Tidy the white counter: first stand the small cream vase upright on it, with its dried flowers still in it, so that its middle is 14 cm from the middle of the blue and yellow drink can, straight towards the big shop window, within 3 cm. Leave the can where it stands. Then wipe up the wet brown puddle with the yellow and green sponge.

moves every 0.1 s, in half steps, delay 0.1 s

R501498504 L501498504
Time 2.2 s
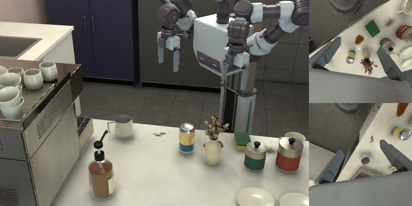C530 R514684650500600500556500417104e511614711 L581690617500600500556500417104e644612624

R501496504 L501496504
R501488504e501490496 L501486502e497488497
R501476504e501478496 L501474502e497476497
R501464504e501466496 L501464504e497464497
R501454504e505460495 L501454504e496458499
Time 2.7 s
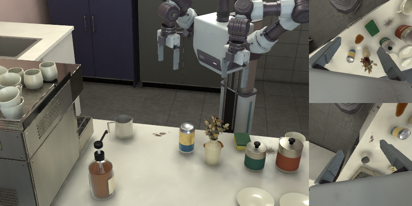C530 R514680650500600500556500417104e511609712 L581685617500600500556500417104e644608624

R501444504e510454494 L501444504e497452503
R501446502e509454496 L501444504e497452503
R501452502e505456495 L501452504e496454501
R501456504e503458497 L499456502e497456497
R501456504e501458496 L499456502e497456497
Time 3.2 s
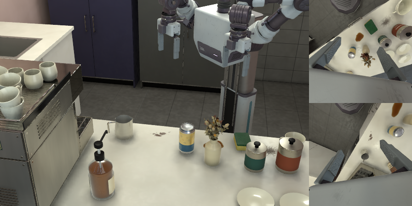C530 R514667650500600500556500417104e512597711 L581672617500600500556500417104e644596625

R501454504e501458496 L499454504e497456497
R501456504e501460496 L501456504e497458497
R501458504e503460497 L503456505e497458497
R501456504e504458495 L501456504e499458498
R501454502e504458495 L501454504e497456497
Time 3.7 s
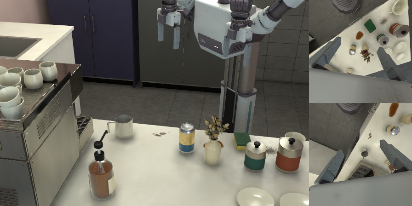C530 R514656650500600500556500417104e512586712 L581661617500600500556500417104e644584625

R501456502e501458496 L501456504e497456497
R501456504e501458496 L501454502e497456497
R501458504e499460496 L501458502e497458497
R501456504e501458496 L501456504e497456497
R501454504e503456497 L501454504e497456497
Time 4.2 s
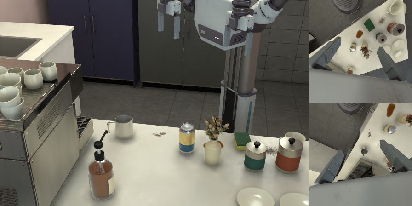C530 R514644650500600500556500417104e512575711 L581650617500600500556500417104e644573625

R501456504e501458496 L501456504e497456497
R501464504e495462496 L501464504e496460491
R501476504e493474496 L501476504e496470491
L499488504e496486493
R501498504
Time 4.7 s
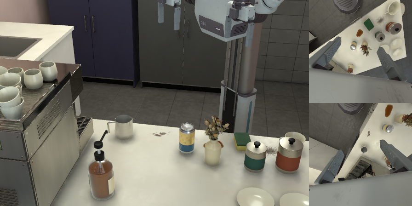C530 R514637650500600500556500417104e511566711 L581642617500600500556500417104e644564624

hold
hold
L503496505
L503498505
L503516497500504500500
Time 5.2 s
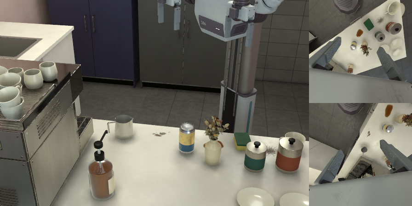C530 R514637650500600500556500417104e511566711 L581642617500600500556500417104e644565624

L504538485500510500500
L508568471499516502500e498532462
L511588460498520501500e499536460
L512600456498522501500e495548451
L512602456498522501500e495562443
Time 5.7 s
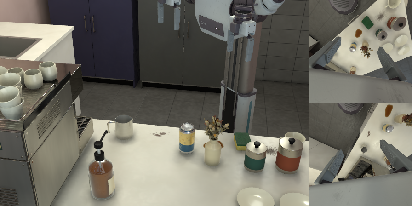C530 R514637650500600500556500417104e511567711 L583661608500600500543500410104e643573615

L512600458497522503500e498570441
L512602458497522503500
L512604458497524503500
L512602458497522503500
L508602457494518507500
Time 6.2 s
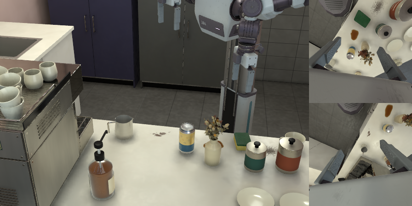C530 R514637650500600500556500417104e511566712 L586688597497600499524500403104e644592601

L504604457491514510500
L496604462485506517500
L487598465481498524500
L480584474480490528500
R502498507 L476566481477486529500
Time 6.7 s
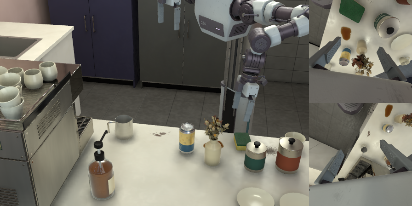C530 R514637650500600500556500417104e511566712 L584714587482598488522492403104e651616598

L476546489477482529500
L474534495479478530500
L474524497481476530500
L475518499481476530500
L477514500481476530500
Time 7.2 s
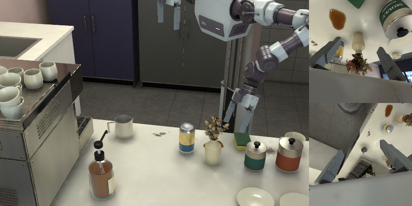C530 R514637650500600500556500417104e511566712 L578723585463587467542484411104e653620598

L479510502484476529500
L478506504484476529500
L476504504484476529500
L478506504484476529500
L480506505482476528500
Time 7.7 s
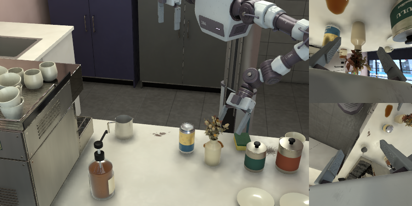C530 R514637650500600500556500417104e511566712 L573726585453572449562485423104e655632599

L482506503482474528500
L484506504482474528500
L482508503482474528500e499662585
L482510503480474528500e497650599
L484516500482474526500e492628604
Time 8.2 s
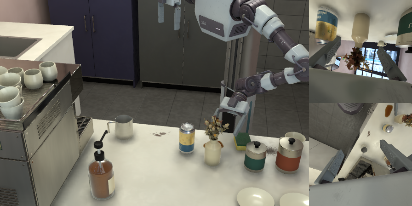C530 R514637650500600500556500417104e511566712 L568729586452550428581494442104e655677616

L484518498483478524500e486602594
L487524496487484517500e488570572
L489524495493492510500e490544549
L495516496496496505500e497518524
Le500506508
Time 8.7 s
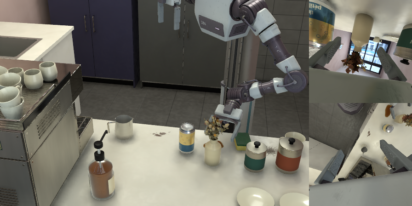C530 R514637650500600500556500417104e511566711 L565735584456537418588500453104e653694633

hold
hold
hold
hold
L499496504
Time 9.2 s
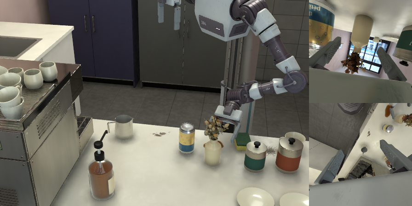C530 R514637650500600500556500417104e511566711 L565735584456537418588500453104e653694633

L501494504
hold
hold
hold
L491506487
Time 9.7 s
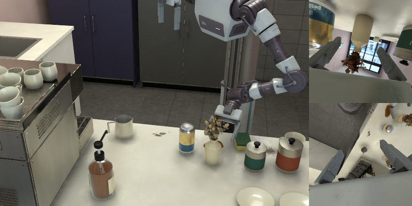C530 R514637650500600500556500417104e511566711 L565735584456537418588500453104e653694634

L483514470500500500496
L476518458
L474522453501500498495
L471522448
L474522451
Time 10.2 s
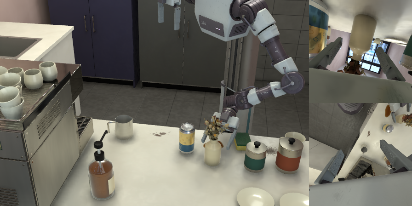C530 R514637650500600500556500417104e511566711 L559740573457537418588499453097e647694628

L480516461502502501500
L485512473
L493504488
L498500499500500500500
hold
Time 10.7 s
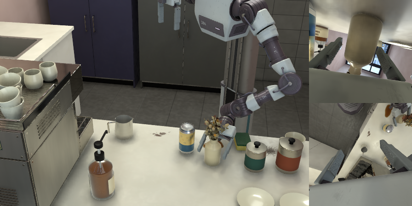C530 R514637650500600500556500417104e511566711 L555744566456538418588500452097e644693625

L501498504500500500460
L499498504500500500460
L499498504500500500460
L501498502500500500460
L501498502500500500460
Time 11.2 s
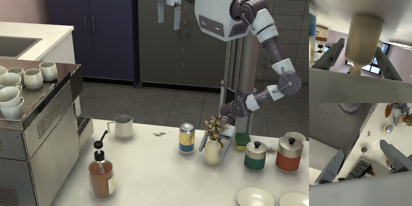C530 R514637650500600500556500417104e511566711 L555744566456538419588500453076e644693625

L501496502500500500460
L501496504500500500460
L501496504498500499490
L499496504498500499490
L499496502500500500490
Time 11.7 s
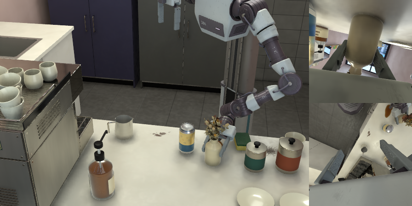C530 R514637650500600500556500417104e511566711 L555744566456538418588500453063e644694625

hold
L501496502
hold
hold
hold
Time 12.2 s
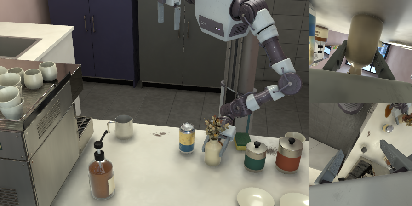C530 R514637650500600500556500417104e511566711 L555744566456538419588500452063e644693625

hold
L501478504
L499458502
L490442491498504499500
L477442479498510501500e505456454
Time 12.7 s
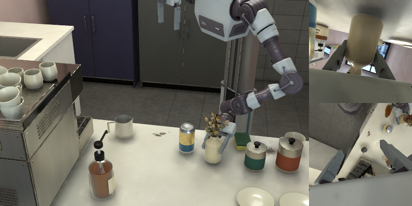C530 R514637650500600500556500417104e511566712 L555737566456538419588499452063e646691623

L454458456499520502500e496444439
L437480437500528500500e486444438
L428492430500534500500e476454444
L424496437500538500500
L428498461500540500500
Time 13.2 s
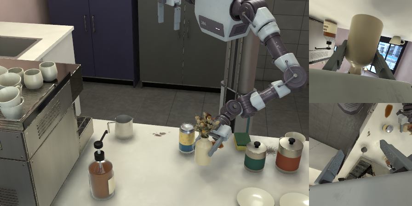C530 R514637650500600500556500417104e511566712 L539732550437537432573500432063e642679609

L431496485500540500500
L440496512501540498500
L446498529500538500500
L455510535500532500500
L464522532500526500500
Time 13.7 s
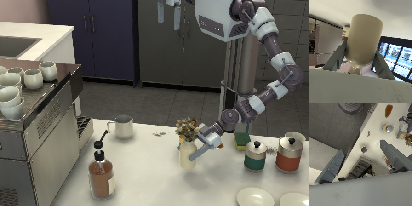C530 R514637650500600500556500417104e511566712 L523733552418537456547500412063e634677605

L478528521500516500500
L491526510
L498516506500502500500
hold
hold
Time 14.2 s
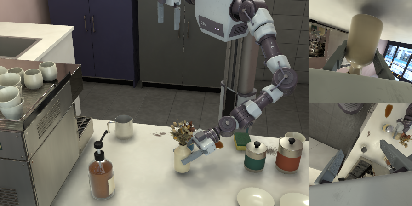C530 R514637650500600500556500417104e511566712 L520739554415537463540500408063e631681606

hold
hold
hold
L501508502
L503520503
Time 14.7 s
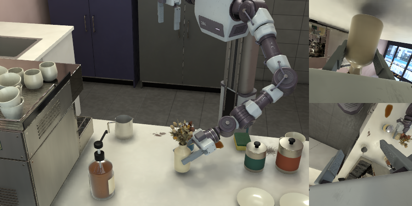C530 R514637650500600500556500417104e511566712 L520739554415537463540500408063e630681606

L503524503
L501518504
hold
L501500502
hold
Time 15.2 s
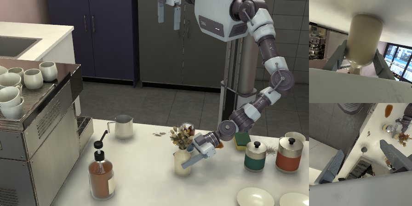C530 R514637650500600500556500417104e511566712 L520744554415537463540500408063e629683607

hold
L501502504500500500523
hold
hold
hold
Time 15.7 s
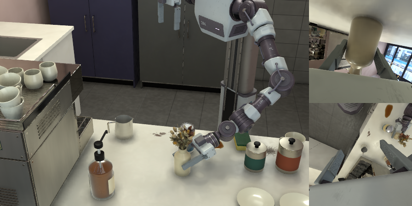C530 R514637650500600500556500417104e511566712 L520744554415537463540500409078e628684607

hold
hold
L501496502
hold
hold
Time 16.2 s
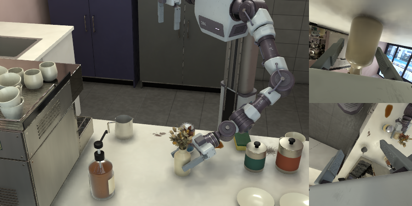C530 R514637650500600500556500417104e511566712 L520744554415537463540500408086e629684607

hold
hold
hold
hold
hold
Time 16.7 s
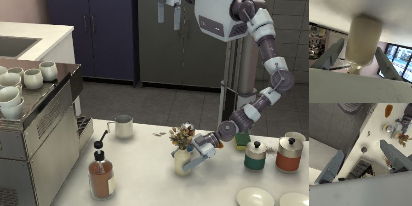C530 R514637650500600500556500417104e511566712 L520744554415537463540500408086e629684607

hold
hold
hold
hold
hold
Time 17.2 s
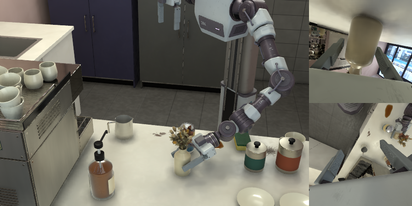C530 R514637650500600500556500417104e511566712 L520744554415537463540500408086e629684607

hold
hold
hold
hold
hold
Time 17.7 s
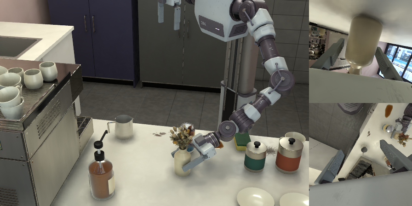C530 R514637650500600500556500417104e511566712 L520744554415537463540500408086e629684607

hold
hold
hold
L518490511
L536480518
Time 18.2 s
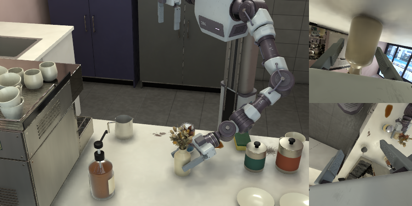C530 R514637650500600500556500417104e511566712 L521744554415537463540500408086e630683607

L557472526
L568462531501500498500e563450491
L569450534499502496500e565428483
L564438532500504492500
L557438533502508486500
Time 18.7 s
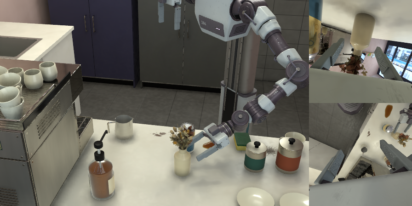C530 R514637650500600500556500417104e511566712 L537733561416540463539499408086e646668604

L556444536504512478503
L564464547505514474500
L574484556506516471506
L582502562507518469500
L587508562507518467503
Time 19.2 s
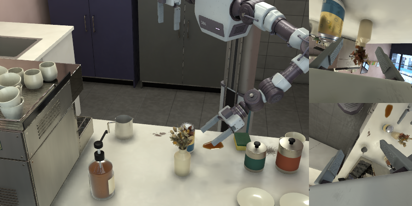C530 R514637650500600500556500417104e511566712 L555726573424560476527496404092e654638599

L586514563507518467500
L586514563507518469503
L586512563507518469500
L588512564505518466505
L589514562505516466500
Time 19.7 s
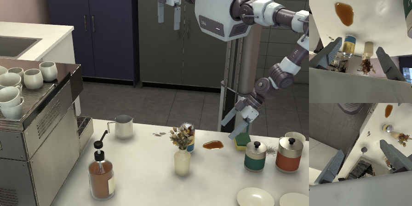C530 R514637650500600500556500417104e511566712 L577729589442581490511496401103e652617598

L589516562507516469500
L581522558506516471500
L570528548505514474500
L545532533504508485500
L522528517502504492500
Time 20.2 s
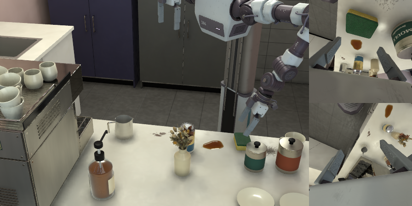C530 R514637650500600500556500417104e511566712 L595736602461592500499500400103e650612597

L509516507
hold
hold
L499498504
L499500504
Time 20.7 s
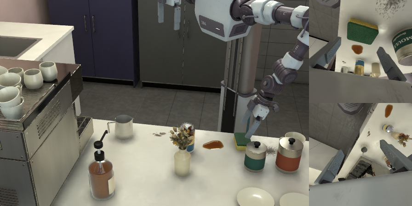C530 R514637650500600500556500417104e511566712 L596738602462593501498500400103e650615597

L499512504
L498528501
L493544502
L493552502
L491554502
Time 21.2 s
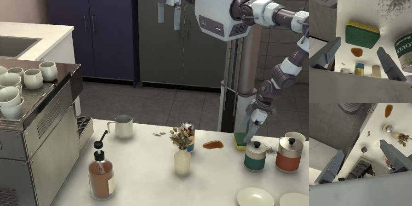C530 R514637650500600500556500417104e511566712 L595747602462593501498500400103e653625598

L493550502
L493538504
L497526503
L497512503
hold
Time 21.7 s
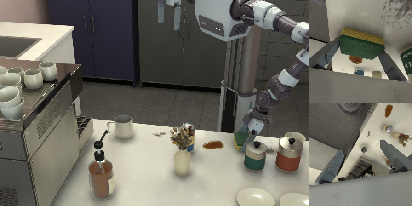C530 R514637650500600500556500417104e511566712 L593756602462593501498500400103e655637599

L501498502
L501498502500500500470
hold
hold
hold
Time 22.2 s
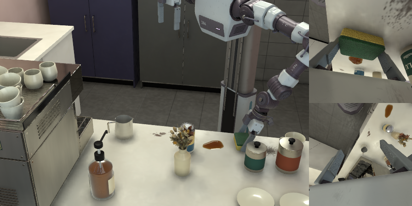C530 R514637650500600500556500417104e511566712 L593756602462593501498500400092e655637599

hold
hold
hold
hold
hold
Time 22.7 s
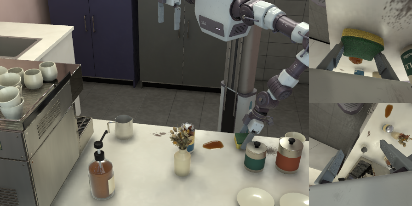C530 R514637650500600500556500417104e511566712 L593756602462593501498500400075e655637599

hold
hold
hold
L501500502
hold
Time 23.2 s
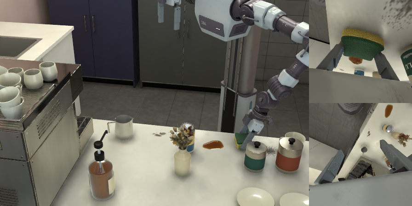C530 R514637650500600500556500417104e511566712 L593756602462593501498500400075e655637599

hold
L501498502
hold
L499496502
L493482502
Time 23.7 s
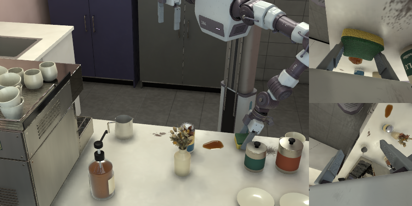C530 R514637650500600500556500417104e511566712 L593756602462593501498500400075e655637599

L482468503
L464458502
L448462502
L439484502
L439508502
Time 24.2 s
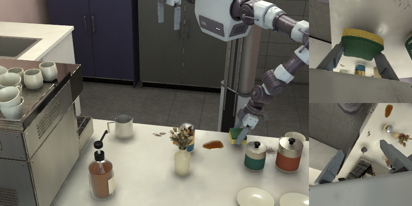C530 R514637650500600500556500417104e511566712 L583749602462593501498500400075e654637599

L454518502501500498500
L473518501
L489510501
hold
hold
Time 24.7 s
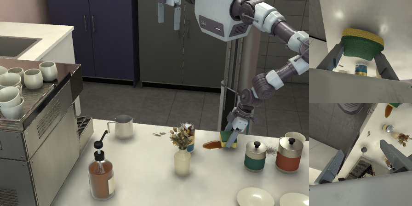C530 R514637650500600500556500417104e511566712 L576753601463593501498500400075e653648600

hold
hold
L493514504
L482528505499500502500
L469528506
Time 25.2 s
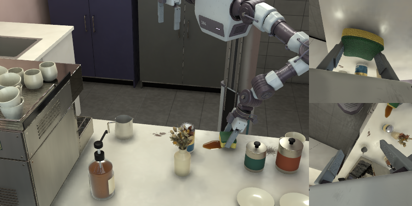C530 R514637650500600500556500417104e511566712 L575756602463593501498500400075e652652601

L458514503
L449504504
L440502506
L436502505
L447502504
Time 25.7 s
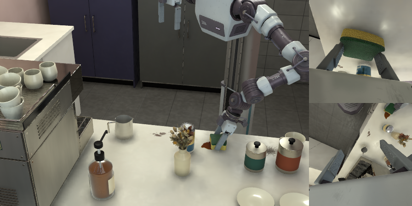C530 R514637650500600500556500417104e511566712 L565757602463593501498500400075e647662601

L499502502500500500500
hold
hold
hold
hold
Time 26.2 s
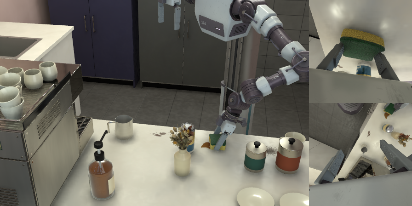C530 R514637650500600500556500417104e511566712 L564757602463593501498500400075e646662601

L497496503
L491492504
L476492504
L463494504
L453496506
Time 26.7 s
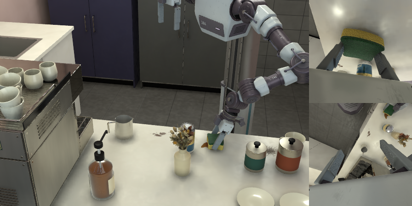C530 R514637650500600500556500417104e511566712 L560756602463593501498500400075e643665601

L450498507
L460500503
L477502500
L509500498
L536500498
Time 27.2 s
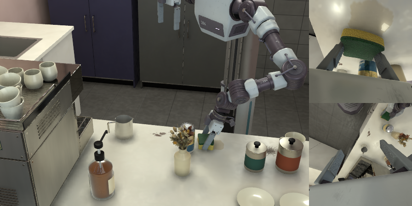C530 R513637650500600500556500417104e511566712 L552757602463593501498500400075e638670601

L552500498
L556500499
L556498499
L554498499
L554494499
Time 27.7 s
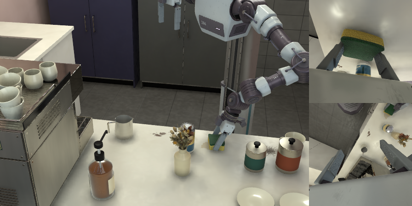C530 R514637650500600500556500417104e511566712 L566757601463593501498500400075e647661601

L556488499
L556472499
L556458501
L545460502
L531472502
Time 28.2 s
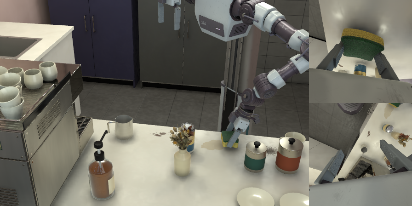C530 R514637650500600500556500417104e511566712 L580750601463593501498500400075e654642599

L514486502
hold
hold
hold
L517498505
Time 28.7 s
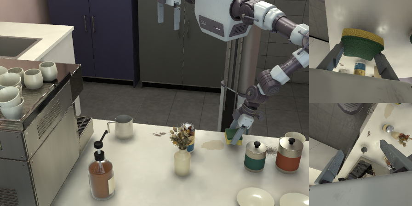C530 R514637650500600500556500417104e511566712 L581749601463593501498500400075e654639599

L531498507
L543504508499502502500
L543512508
L538524506
L528530506
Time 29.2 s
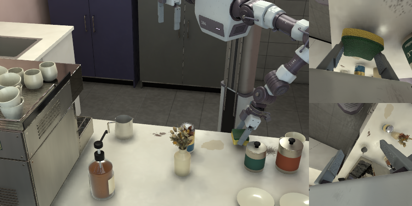C530 R514637650500600500556500417104e511566712 L591751602462592501497500400075e654633598

L517530507
L509522505
L505512504
hold
hold
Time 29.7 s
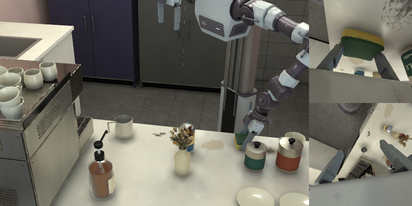C530 R514637650500600500556500417104e511566712 L593757602462592501497500400075e655637599

hold
L501498502500500500529
hold
hold
hold
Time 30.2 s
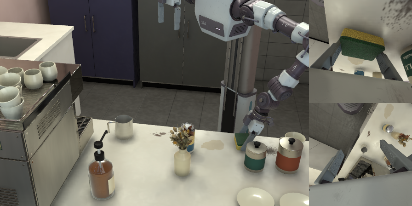C530 R514637650500600500556500417104e511566712 L593756602462592501497500400093e655637599

hold
hold
L499498498
L498480499500500500500
L499456504
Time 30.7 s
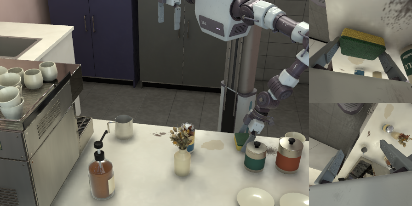C530 R514637650500600500556500417104e511566711 L593755602462592501497500400104e655635599

L501424511
L502402521
L505400528
L506412531
L506434524
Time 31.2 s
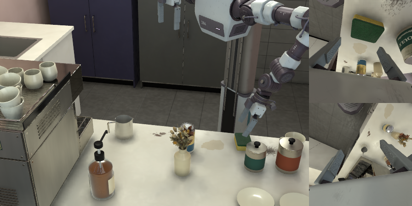C530 R514637650500600500556500417104e511566712 L594733606462593501497500400104e648610597

L503456518
L502478509
hold
hold
hold
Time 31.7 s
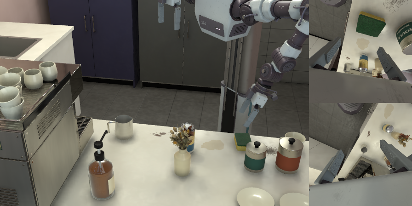C530 R514637650500600500556500417104e511566711 L594728608462593501497500400104e647604598

hold
hold
hold
L499500504
hold
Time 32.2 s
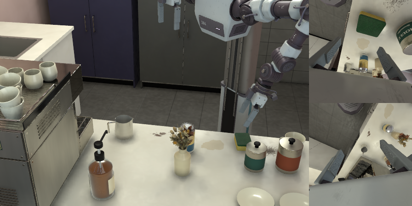C530 R514637650500600500556500417104e511566712 L594728608462592501497500400104e647604598

L501498504
hold
hold
hold
hold
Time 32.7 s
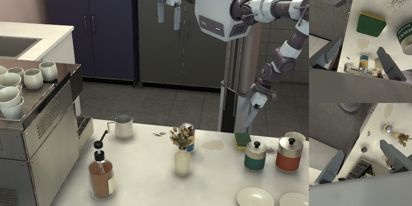C530 R514637650500600500556500417104e511566712 L594728608462593501497500400104e647604598

hold
hold
hold
hold
hold
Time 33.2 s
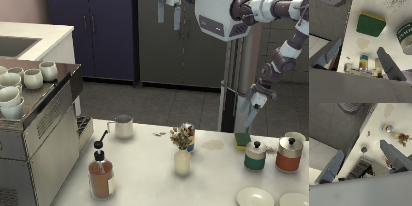C530 R514637650500600500556500417104e511566712 L594728608462593501497500400104e647604598

hold
hold
hold
hold
hold
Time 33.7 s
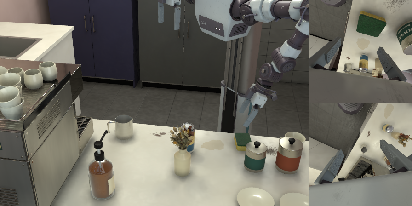C530 R514637650500600500556500417104e511566712 L594728608462593501497500400104e647604598

done
